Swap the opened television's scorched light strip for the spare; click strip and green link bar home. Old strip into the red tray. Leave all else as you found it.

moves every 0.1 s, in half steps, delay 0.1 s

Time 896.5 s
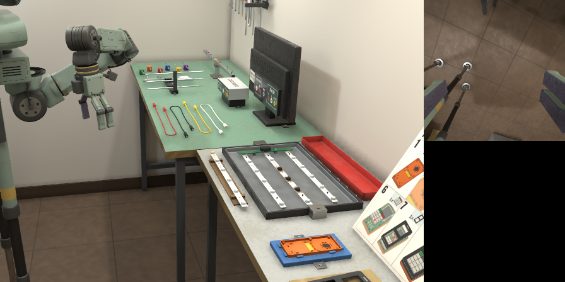C522 R421623589509600499562493422120e426585676

hold
B500499500
B501497500
B502493500
B503490500
B504486500
B505483500
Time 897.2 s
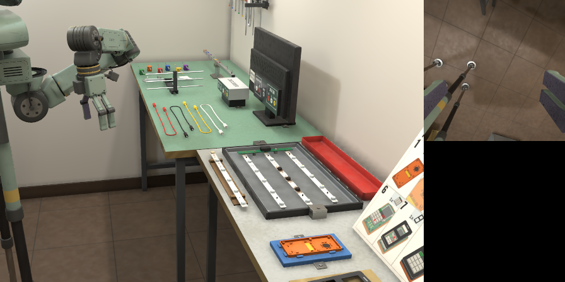C522 R423623587510600499562493422120e429585673

B505479500
B506477500
B507474500
B508471500
B509468500
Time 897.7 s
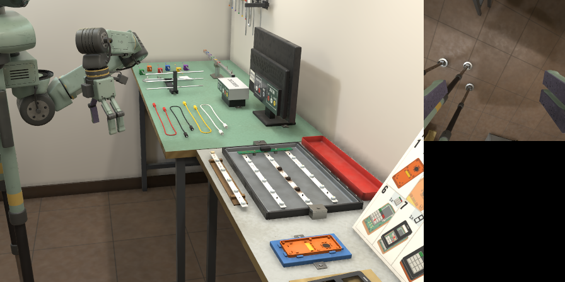C522 R432623578510600499562493422120e438585664

B509466500
B510464500
B510461500
B511459500
B511458500
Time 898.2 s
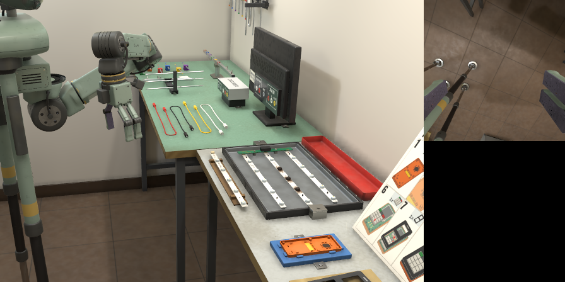C522 R446623564509600499562493422120e453585650

B512456500
B512456500
B512455500
B512454500
B513454500
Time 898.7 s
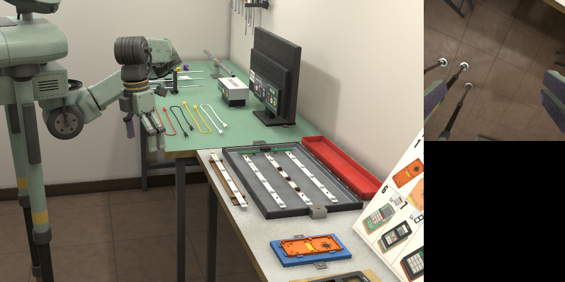C522 R462623549509600499562493422120e467585637

B513454500
B512454500
B512454500
B512454500
B512456500
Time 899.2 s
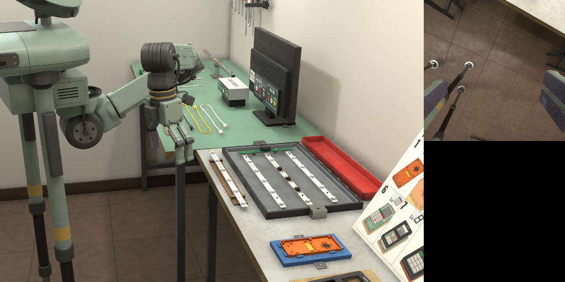C522 R480623532510600499562493422120e485585619

B512458500
B511459500
B510461500
B510462500
B510465500
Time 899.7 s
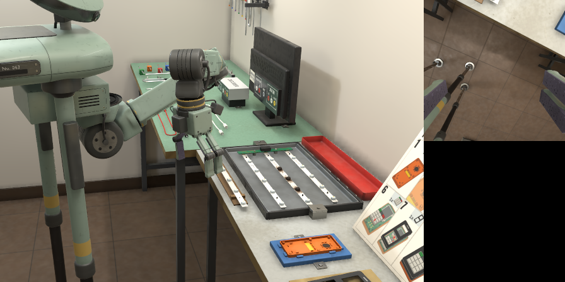C522 R499623514509600499562493422120e505585600

B509467500
B508469500
B508472500
B507475500
B506478500
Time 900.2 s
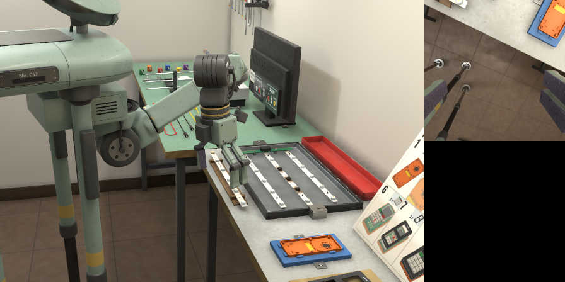C522 R511623503509600499562493422120e515585590

B505481500
B504484500
B503487500
B503490500
B502494500
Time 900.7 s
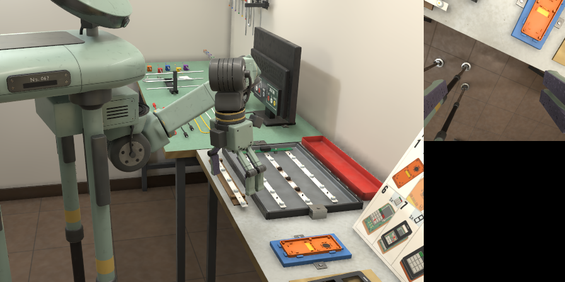C522 R518623496509600499562493422120e523585584

hold
hold
hold
hold
hold
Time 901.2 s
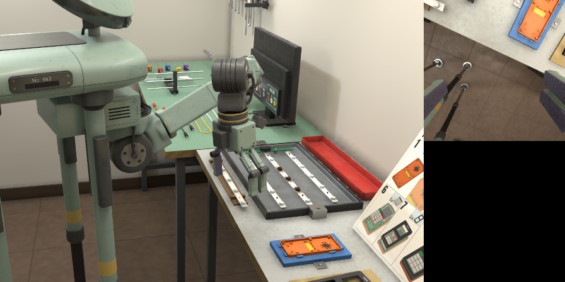C522 R519623495509600499562493422120e524585583

R501500506500500500460
R503500517500502498460
R509500542503504496460
R515500569503506494460
R520500597504510490460e474532585
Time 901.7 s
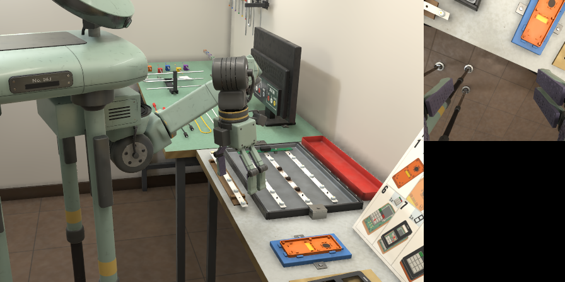C522 R520623501511599500560493420104e523586586

R525500618506512489460e450526605
R526500624506512489460e429516610
R526498626508510489460e408506613
R527500628508510489468e387498607
R527500628508512489500e374500599
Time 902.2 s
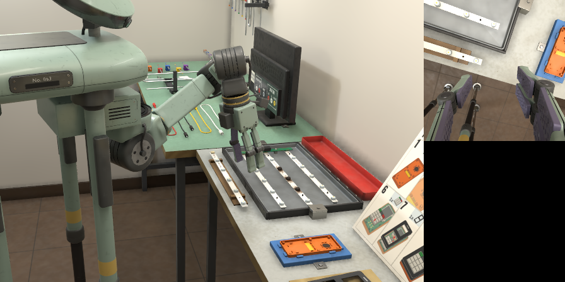C522 R527623533521598502551491414058e508592613

R527498628508512489500e381514584
R527498628510512487500e379518571
R527500628510512489500e381520557
R528500626508510489500e385524546
R527500628508510489500e383518535
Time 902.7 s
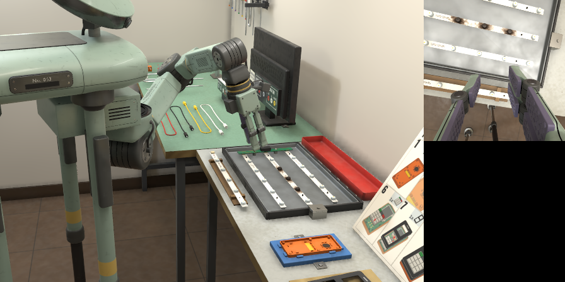C522 R535623570533594506539492408040e469597637

R526500626510512487500e398526526
R528498626510512487500e421542521
R529500629510512487500e440556518
R528500624510510489500e455556515
R527500620510510489500
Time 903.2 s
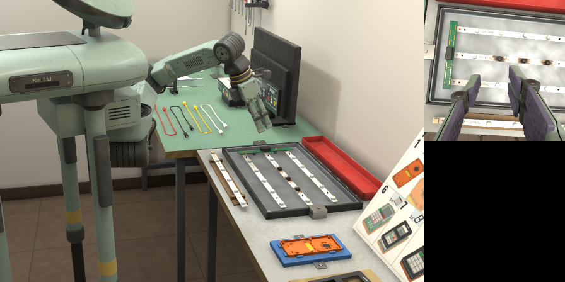C522 R541623600542590509530496405040e451606643

R525504608510508489500
R520506584508506491500
R514506551505504495500
R508504526504502499500
R503502509
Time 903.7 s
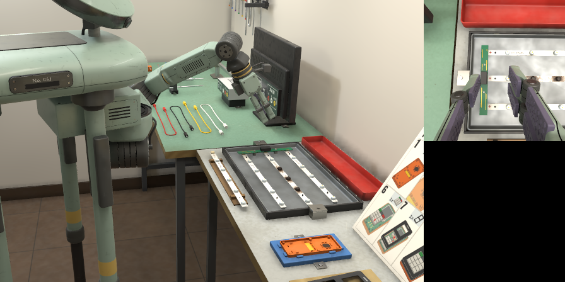C522 R546624623548587511524499403040e444616644

hold
hold
hold
R502500498500500500490
R502500500499500504500
R503502505496500510500
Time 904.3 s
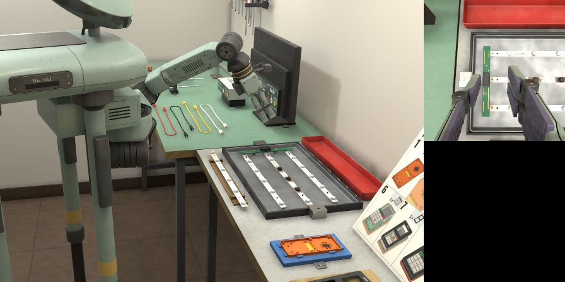C522 R546624623548587512524500403035e444616644

R503502507495500515500
R507502509494500521500e523458494
R508504512493500527500e526436488
R508512513493500531500e529432485
R508524513493500531500e533442483
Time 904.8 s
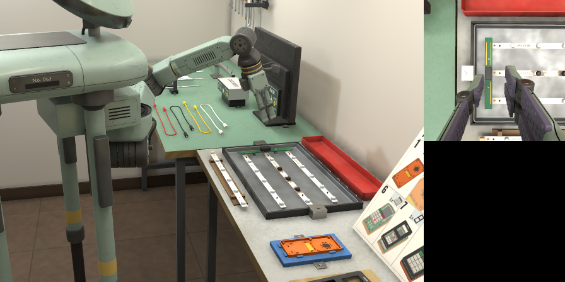C522 R548625626531595507524500403030e449608643

R508540513493500531500e540470488
R506554513493500529500
R506566511494500525500
R505570509496500522500e529506499
R503570507498500514500e512498498
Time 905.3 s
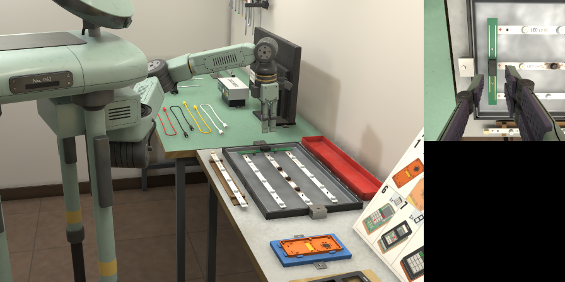C522 R550640629503600501524500403030e461602641

R502566502499500506500e502502500
R500556502e497518506
R500544500500500500500
R500526500
R500514500
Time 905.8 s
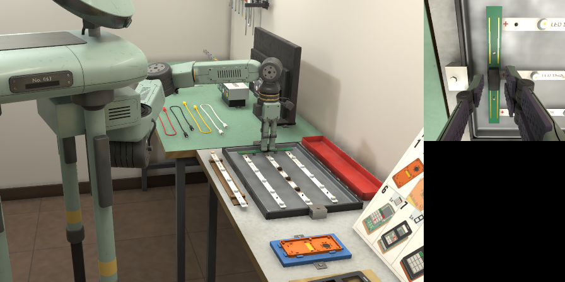C522 R550653630500600500524500403030e461605641

hold
hold
hold
R500500500500500500470
hold
hold
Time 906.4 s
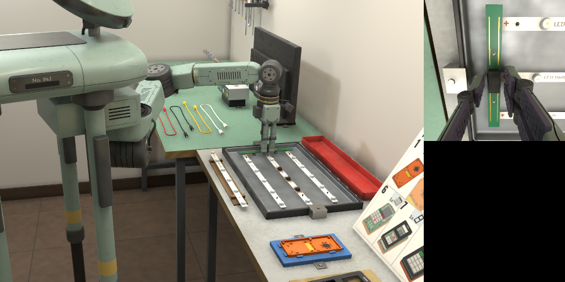C522 R550654630500600500524500403022e461605642

hold
hold
hold
hold
hold
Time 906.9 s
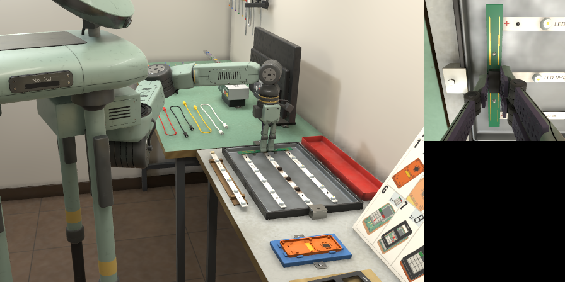C522 R550654630500600500524500403015e461605642

R500496498
R500494498
R500482498
R500468500
R500458498500498500500
R503468496500496500500
R506478489500486500500
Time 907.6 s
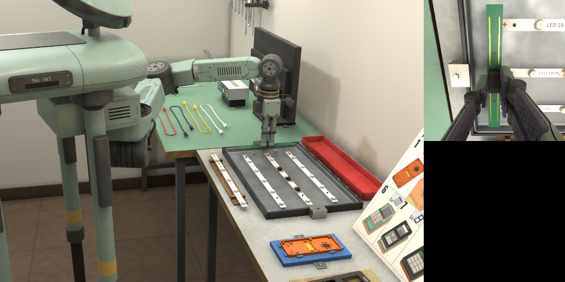C522 R550648629500600500524500403015e461602641

R512486476500470500500
R521494459500452500500
R532500444500436500500
R535500435500426500500
R535500433500420500500
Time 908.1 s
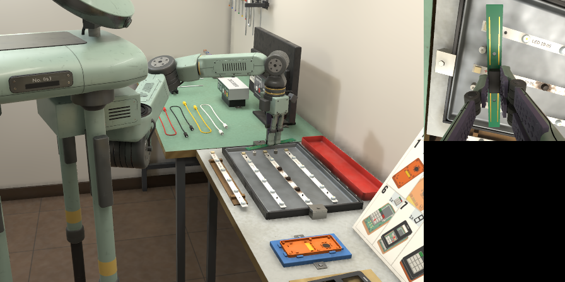C522 R554645621500600500555500416015e467597638

R535500433500420500500e546480479
R535500433498420500500e551502484
R538500431498420500500e552502482
R537500433500420500500e550500480
R533502438500426498500e548506482
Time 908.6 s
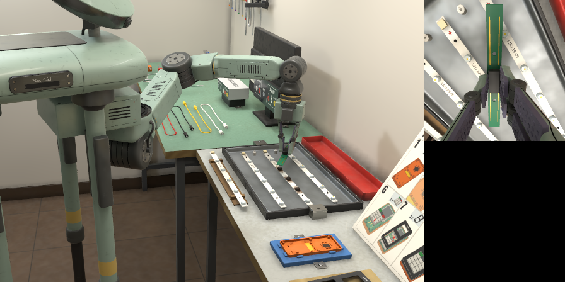C522 R564645603500600500597500474015e479594633

R527508448500438498500e539506484
R520518465500456500500
R511530480500474500500
R504538490500488500500
R500540498
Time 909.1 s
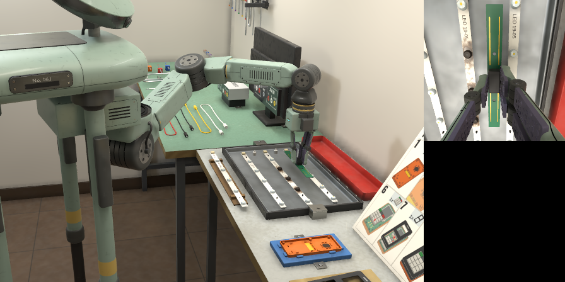C522 R570649591500600500597500522015e489594629

R500532500
R500520500
R500508500
R500502500
hold
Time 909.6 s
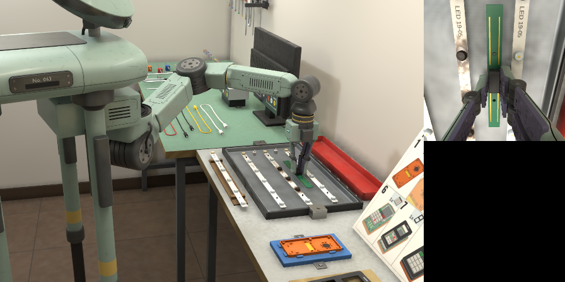C522 R571656591500600500597500524015e489597630

hold
R500500500500500500513
hold
hold
hold
hold
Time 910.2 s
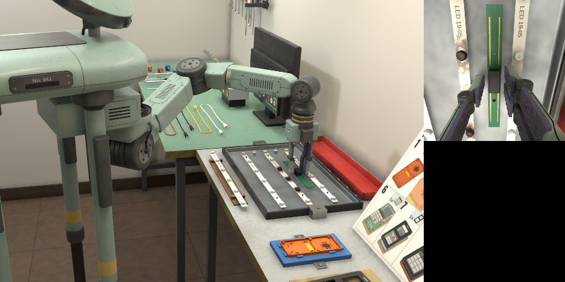C522 R571656591500600500597500524028e489597630

hold
R500498500
R500496500
R500488500
R500478500
R494476499
R483480495
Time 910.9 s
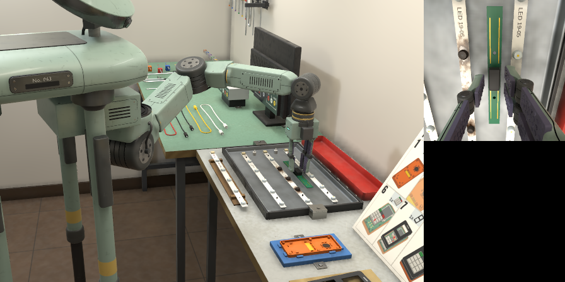C522 R571653591500600500597500524028e489596629

R469488493
R457494489
R457506489
R469516493
R484524497
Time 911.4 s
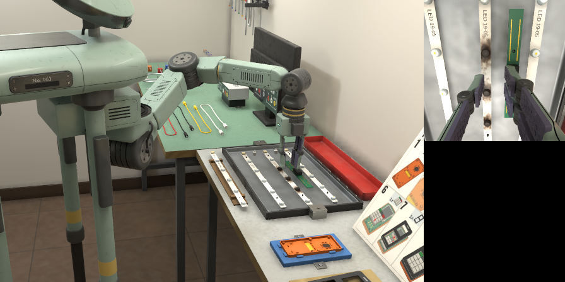C522 R562651589500600501597500524028e483593631

R494530499
R498528498
R500516500
R500508500
hold
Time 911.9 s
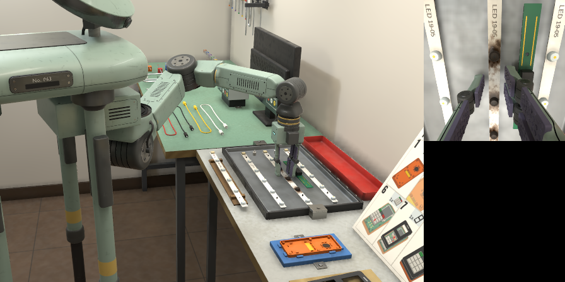C522 R560657588500600500597500524028e482596633

hold
hold
R500500500500500500472
hold
hold
hold
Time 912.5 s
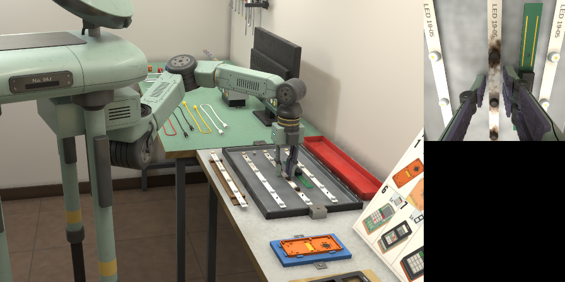C522 R560657588500600500597500524020e482596633

hold
hold
hold
hold
R500498500
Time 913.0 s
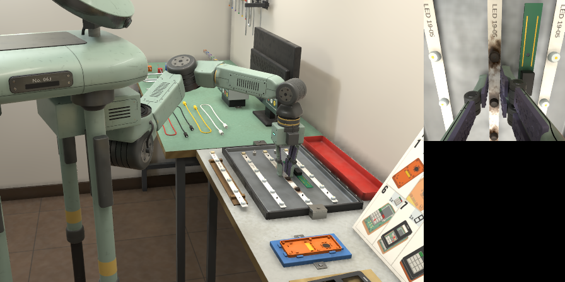C522 R560657588500600500597500524015e482596633

R500494500
R500484500
R500468500
R502452500
R504458503e503490494
R517468507
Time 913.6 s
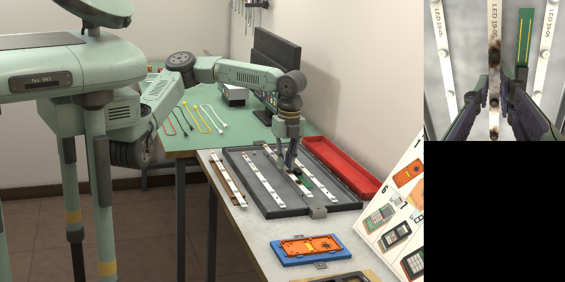C522 R560651588500600500597500524015e481593632

R534480514
R557488524
R578498533
R590500541
R594502542
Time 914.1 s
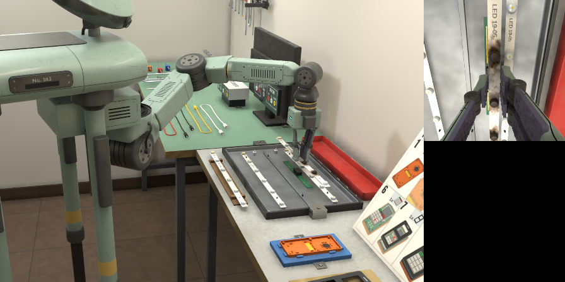C522 R577647595499600500597501524015e493595627

R598500543
R598500543
R591502539
R578502533
R559504526
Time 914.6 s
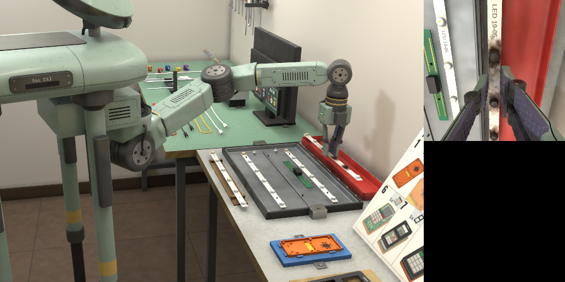C522 R599647605499600499597501524015e509599616

R534510516
R517514509
R505510505
hold
R500502500
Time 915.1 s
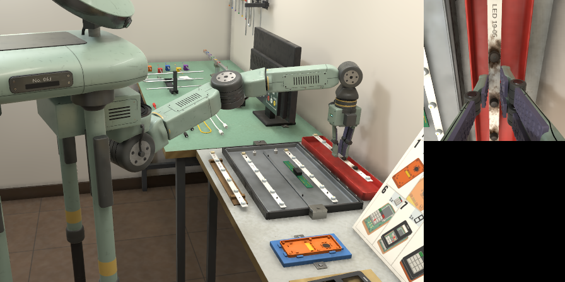C522 R605649608500600500597500524015e516602610

hold
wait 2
R500504500
R500516500
R500528500
R500534500
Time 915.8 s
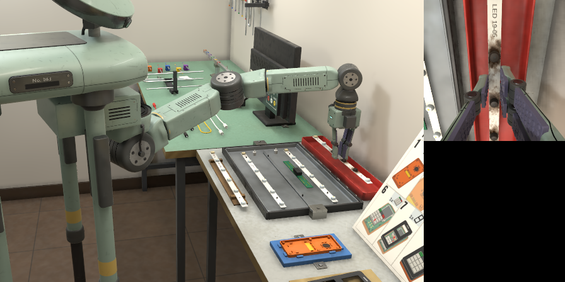C522 R605651608500600500597500524015e516603610

R500534500
R500524500
R500514500
hold
hold
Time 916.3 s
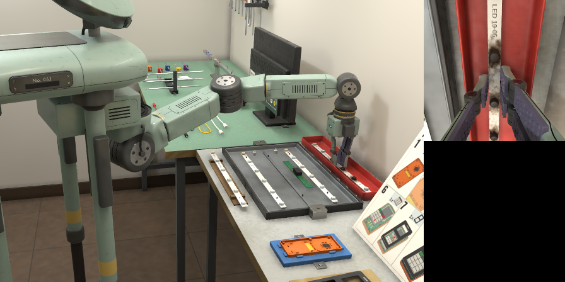C522 R605658608500600500597500524015e516606612

hold
R500500500500500500513
hold
hold
hold
hold
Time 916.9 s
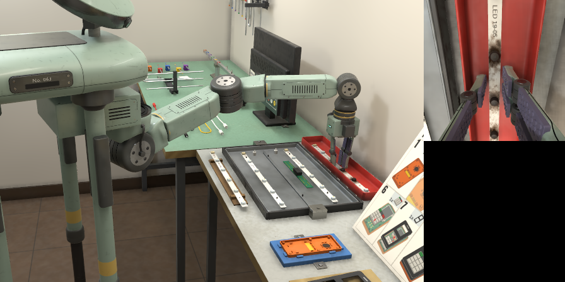C522 R605658608500600500597500524026e516606612

hold
R500498498
R500494498
R500486500
R500472500
R498458500
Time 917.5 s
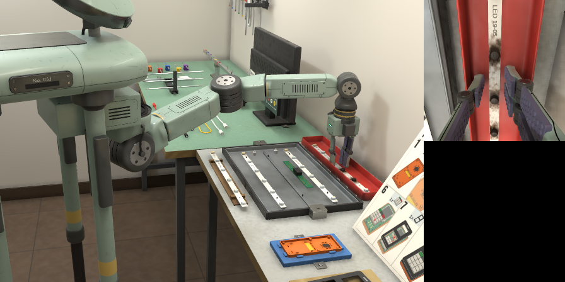C522 R605657608500600500597500524028e516605611

R498448500500500498500
R488450498501500494500
R471460493502500486500
R449472490506500477500
R434486485507500471500e389482585
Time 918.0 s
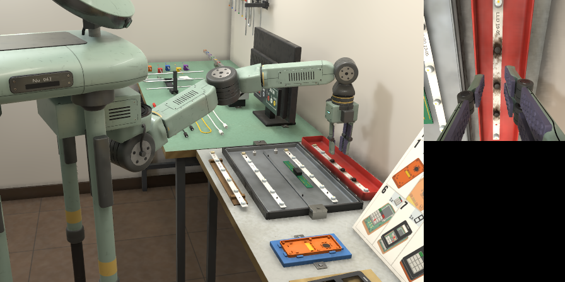C522 R603645607505600501597495524028e511599614

R422496481507500469500e380504586
R411498477508500465500e373512578
R397498473508500465500e361506566
R383498470505500470500
R383500470503500484500
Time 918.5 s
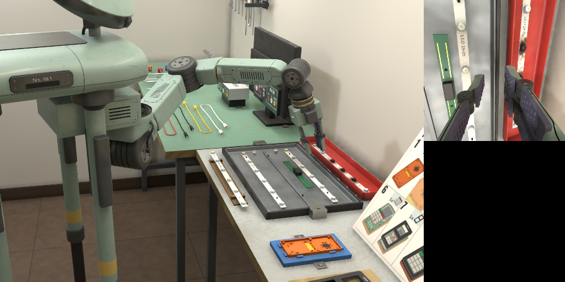C522 R577643601538592510589461522028e471597637

R385502471
R383502470
R379502470496502512500
R381502470492502523500
R381502470490500537500
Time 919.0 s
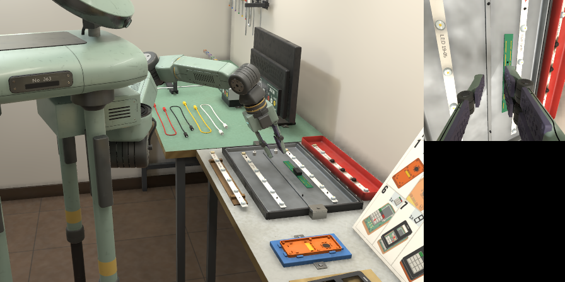C522 R546643593539592510589460521028e448595639

R379502470489500545500e477490494
R391504472488500547500
R409508477489500541500
R439516486493500529500
R465524492495500519500
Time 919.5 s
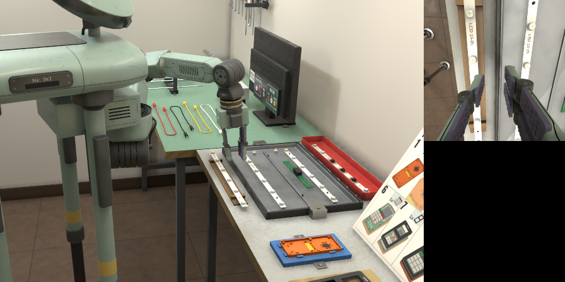C522 R521644587509600502597491524028e443593638

R487524496
R496516497
R500506500
hold
hold
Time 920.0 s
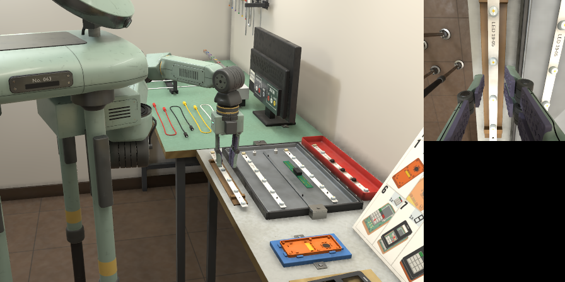C522 R516649585500600500597500524028e443594639

R500500500
hold
R501500494
R502502486
R501508482
R501518482
R502526488
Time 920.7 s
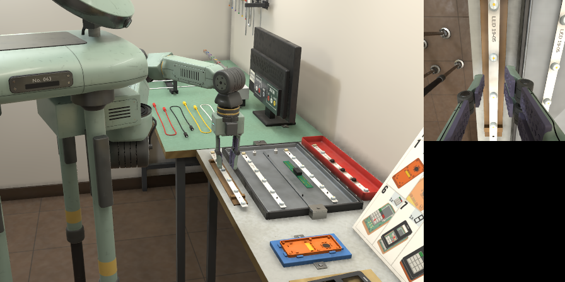C522 R516649583500600500597500524028e445593638

R501532496e509518508
R500526500e505518507
R500518500e501510504
hold
R500502500
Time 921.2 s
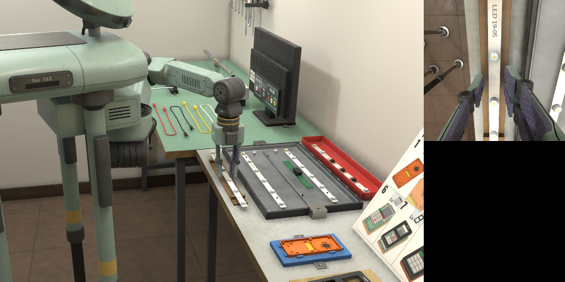C522 R516656582500600500597500524028e447596639

hold
hold
R500500500500500500472
hold
hold
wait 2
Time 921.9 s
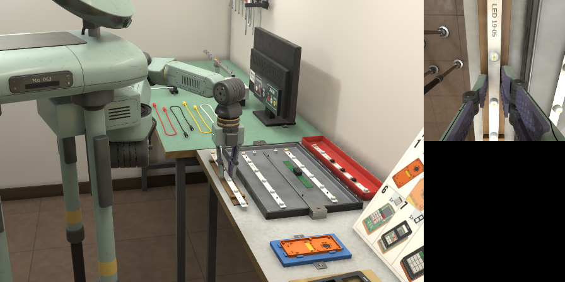C522 R516656582500600500597500524016e447596639

hold
hold
hold
R500498500
R500494500
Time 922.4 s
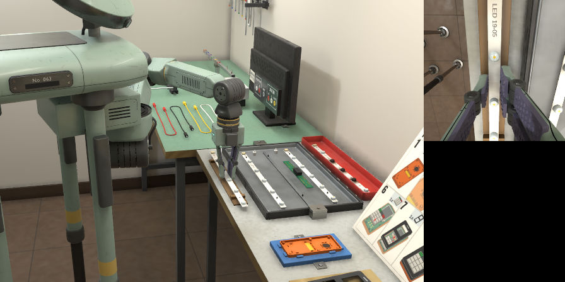C522 R516656582500600500597500524015e447596639

R500488500
R500474500
R502464500
R506464501
R518470503
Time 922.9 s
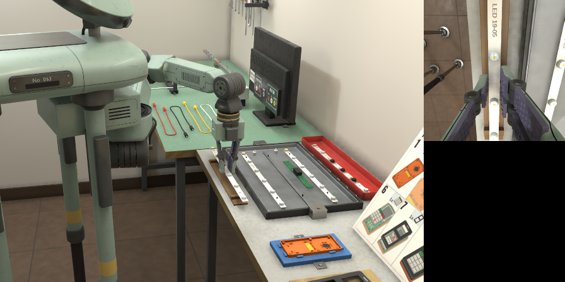C522 R516651582500600500597500524015e446594639

R537482506
R563490510
R585498514
R601500515e583500491
R607500516e587504488
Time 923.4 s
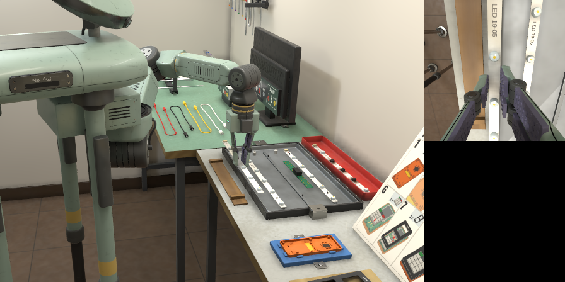C522 R529647584500600500597501524015e456591637

R607500516e586506484
R601502515
R585506512
R561514510
R537522506
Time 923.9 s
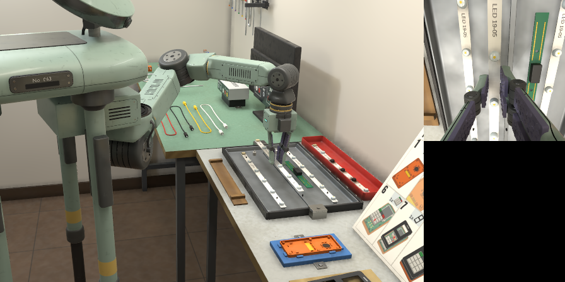C522 R555647587499600500597501524015e478592633

R516530503
R504530501
R500522500
R500512500
hold
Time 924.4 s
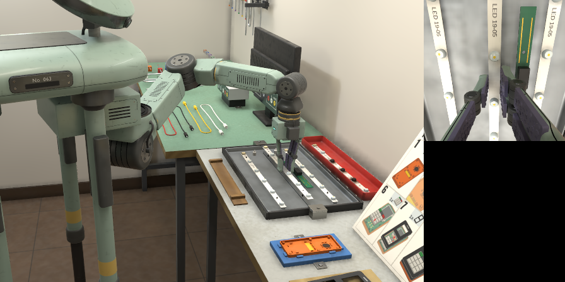C522 R560654588500600500597500524015e481595633

hold
hold
R498502500
R498504500
R500508500
R500508500
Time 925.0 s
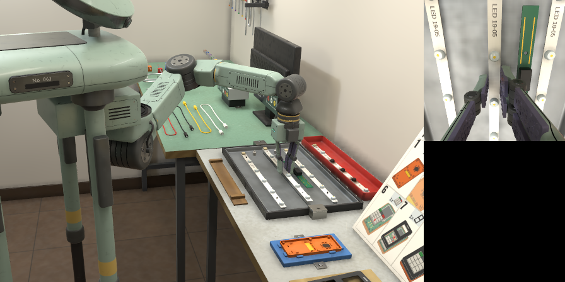C522 R560655588500600500597500524015e481595633

R500510500
R500512500
R500516500
R500518500
R500524500
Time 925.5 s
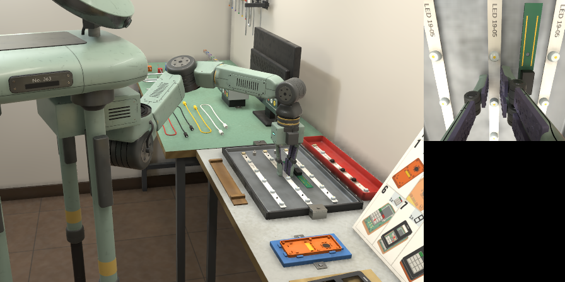C522 R560657588500600500597500524015e482597633

R500530500
hold
hold
R500520500
R500510500
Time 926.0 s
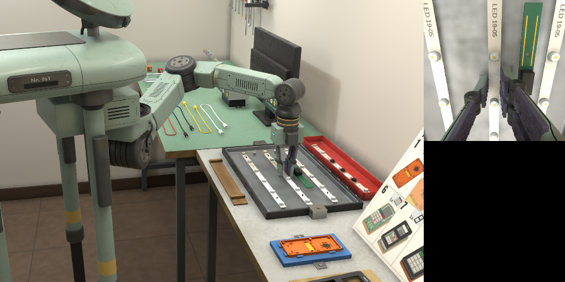C522 R560657588501600500597499524015e481597633

R500504500
R500498500
hold
hold
R500496500500500502513
hold
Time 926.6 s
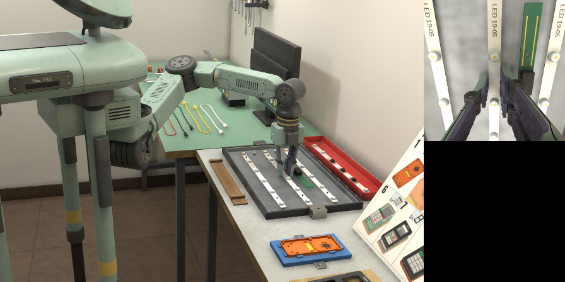C522 R560657588501600500597499524015e481596633

hold
hold
R500502500
hold
R500500500
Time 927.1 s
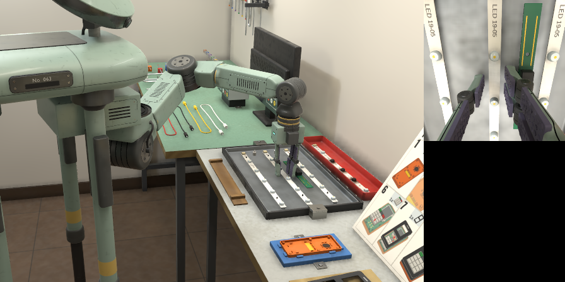C522 R560657588500600500597500524028e482596633

R500496500
R500486500
R500476500
R504472501
R510474502
R523484506
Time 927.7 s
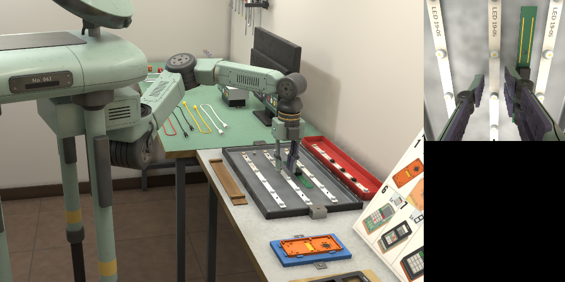C522 R560653588500600500597500524028e481594632

R539494510
R545502511
R539508509
R523516506
R510522504
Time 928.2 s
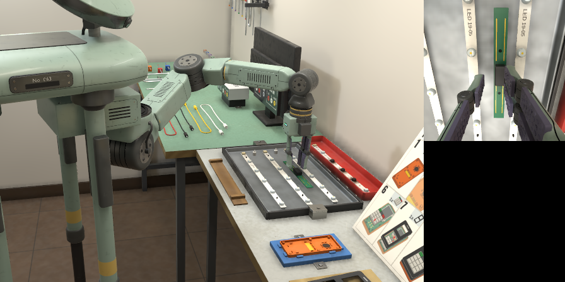C522 R569651590499600500597501524028e488595629

R502522500e503516505
R500516500
R500508500
R500502500
hold
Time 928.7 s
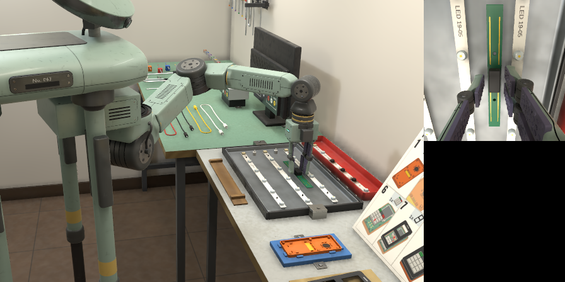C522 R571656591500600500597500524028e489598630

hold
R500500500500500500472
hold
hold
hold
hold
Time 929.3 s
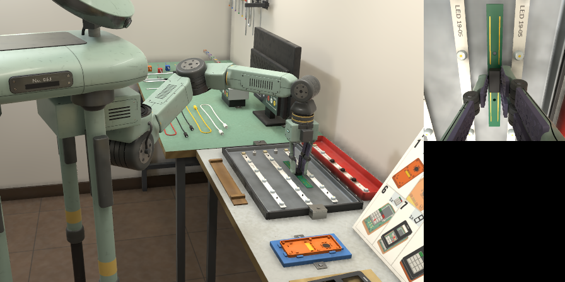C522 R571656591500600500597500524016e489598630

hold
hold
hold
R500498500
R500494500
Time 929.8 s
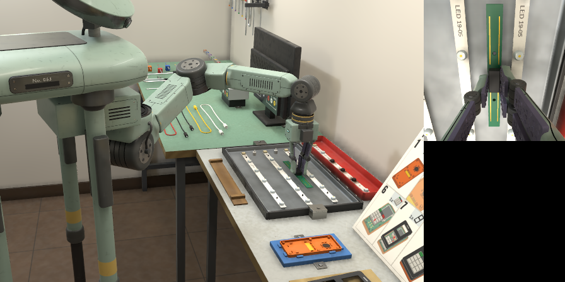C522 R571656591500600500597500524015e489598630

R500484500
R500472500
R500466502500502500500
R497466506500506500500
R491474517500518500500
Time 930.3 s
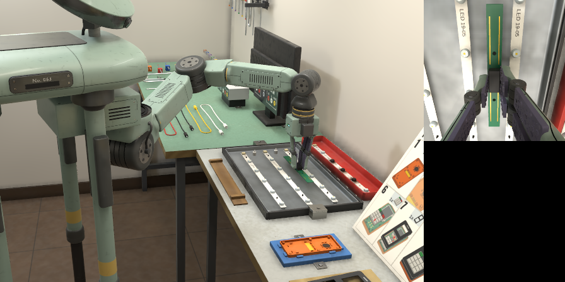C522 R571651591500600500597500523015e489595629

R485486530500534500500
R476494547500554500500
R468500560500568500500
R465500565500576500500
R462500569500580502500
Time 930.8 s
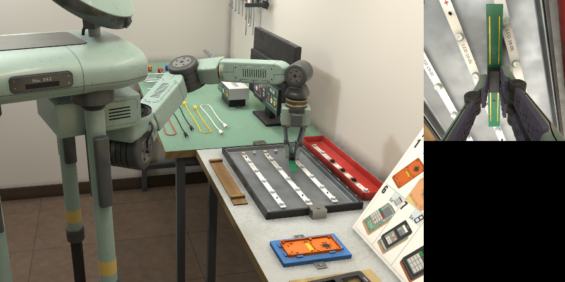C522 R566647600500600500599500486015e482597633

R462500569500582502500
R464502569500580500500
R465502567502580500500
R465500565502578500500e453504513
R468500560500570500500e456498509
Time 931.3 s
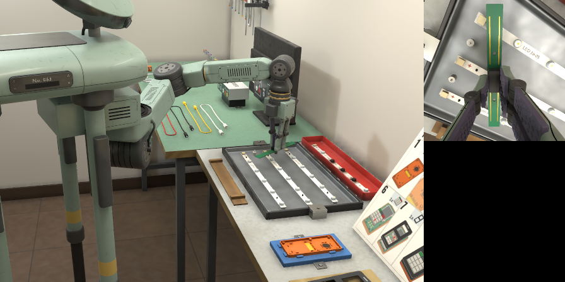C522 R556647618500600500565500424015e470604639

R476502547500556500500e468502507
R485510532500540500500
R491516517502522500500
R495518507502508500500
R500514502
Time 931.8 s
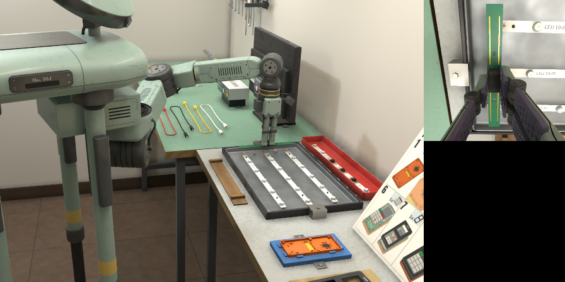C522 R550649629500600500525500403015e462605641

R500508500
hold
R500500500
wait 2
R500502500
hold
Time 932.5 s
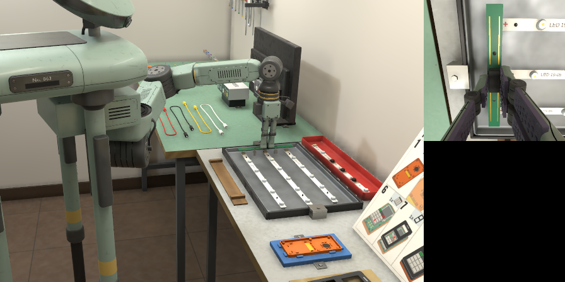C522 R550651630500600501524500403015e462606642

R500506502
R500508502
R500510500
R500512500
R500516500
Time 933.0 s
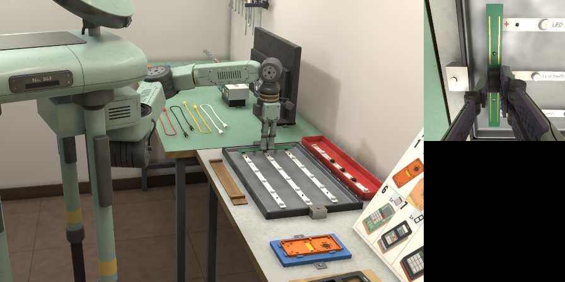C522 R550652630500600500524500403015e462607642

R500518500
R500524500
R500530500
R500532500
hold
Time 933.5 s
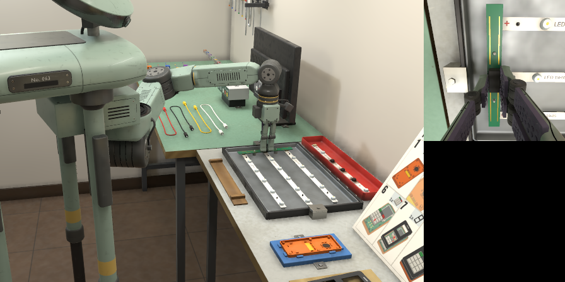C522 R550654630501600501524501403015e461608642

hold
R500520500
R500510500
R500504500
R500498500
hold
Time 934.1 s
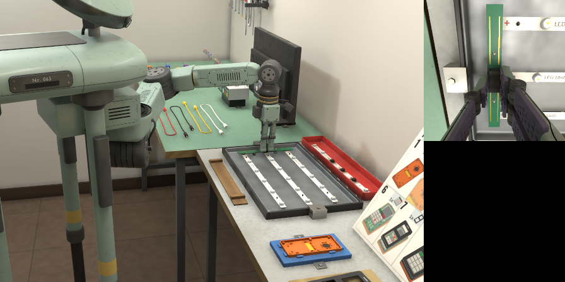C522 R550654630501600501524500403015e461608642

hold
R502496500498500502525
hold
hold
hold
R500498500
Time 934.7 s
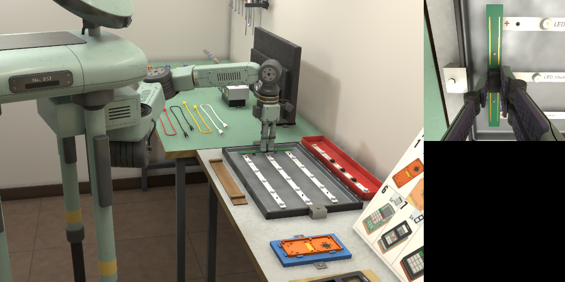C522 R550653630500600500524500403021e462607642

hold
hold
hold
R500498500
R500494500
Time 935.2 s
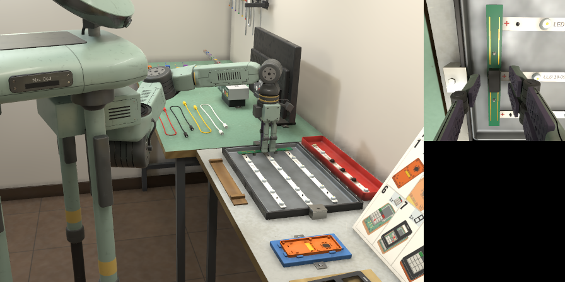C522 R550653630500600500524500403040e462607642

R500484500
R500470500
R500452498502500498500
R501438494505500497500
R498428486508500491500
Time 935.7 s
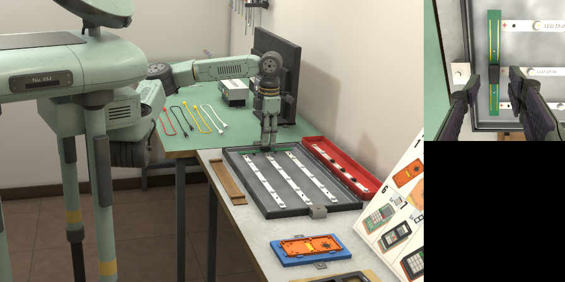C522 R550645630501600501524500403040e462604641

R498428475511500486500
R496428465516500478500
R497430457518500475500
R497438455521500473500
R497452455521500471500e469480493
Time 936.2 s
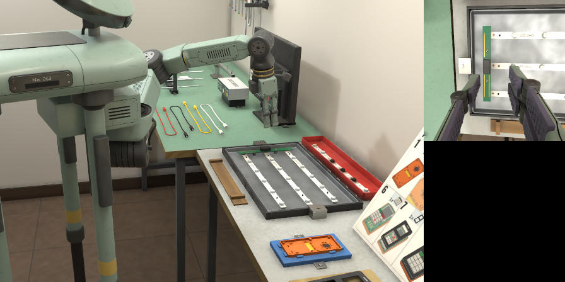C522 R549626621518597514525509404040e456594638

R497472459518502475500
R496488465516500478500
R498496473511500484500
R499498484506500491500
hold
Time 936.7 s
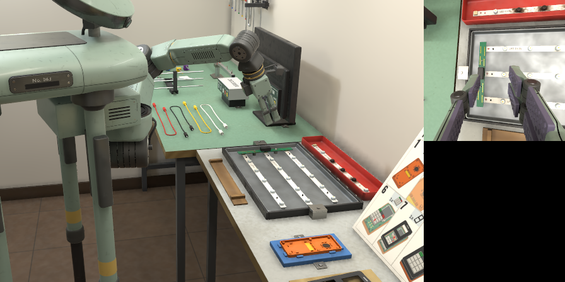C522 R548621612537589528528518406040e449590637

hold
hold
hold
hold
hold
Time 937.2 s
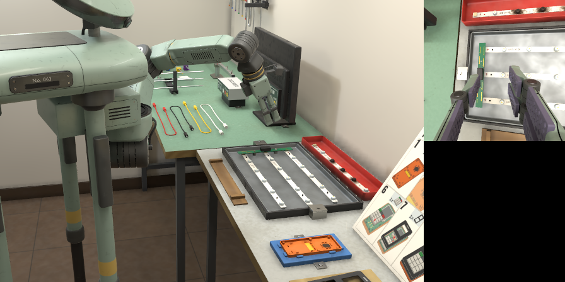C522 R548620611537588528528518406040e449590637

hold
hold
hold
hold
hold
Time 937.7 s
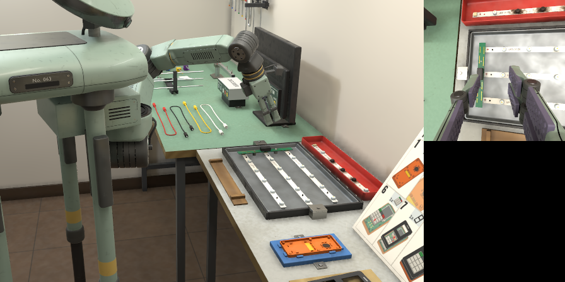C522 R548620611537588528528518406040e449590637

done
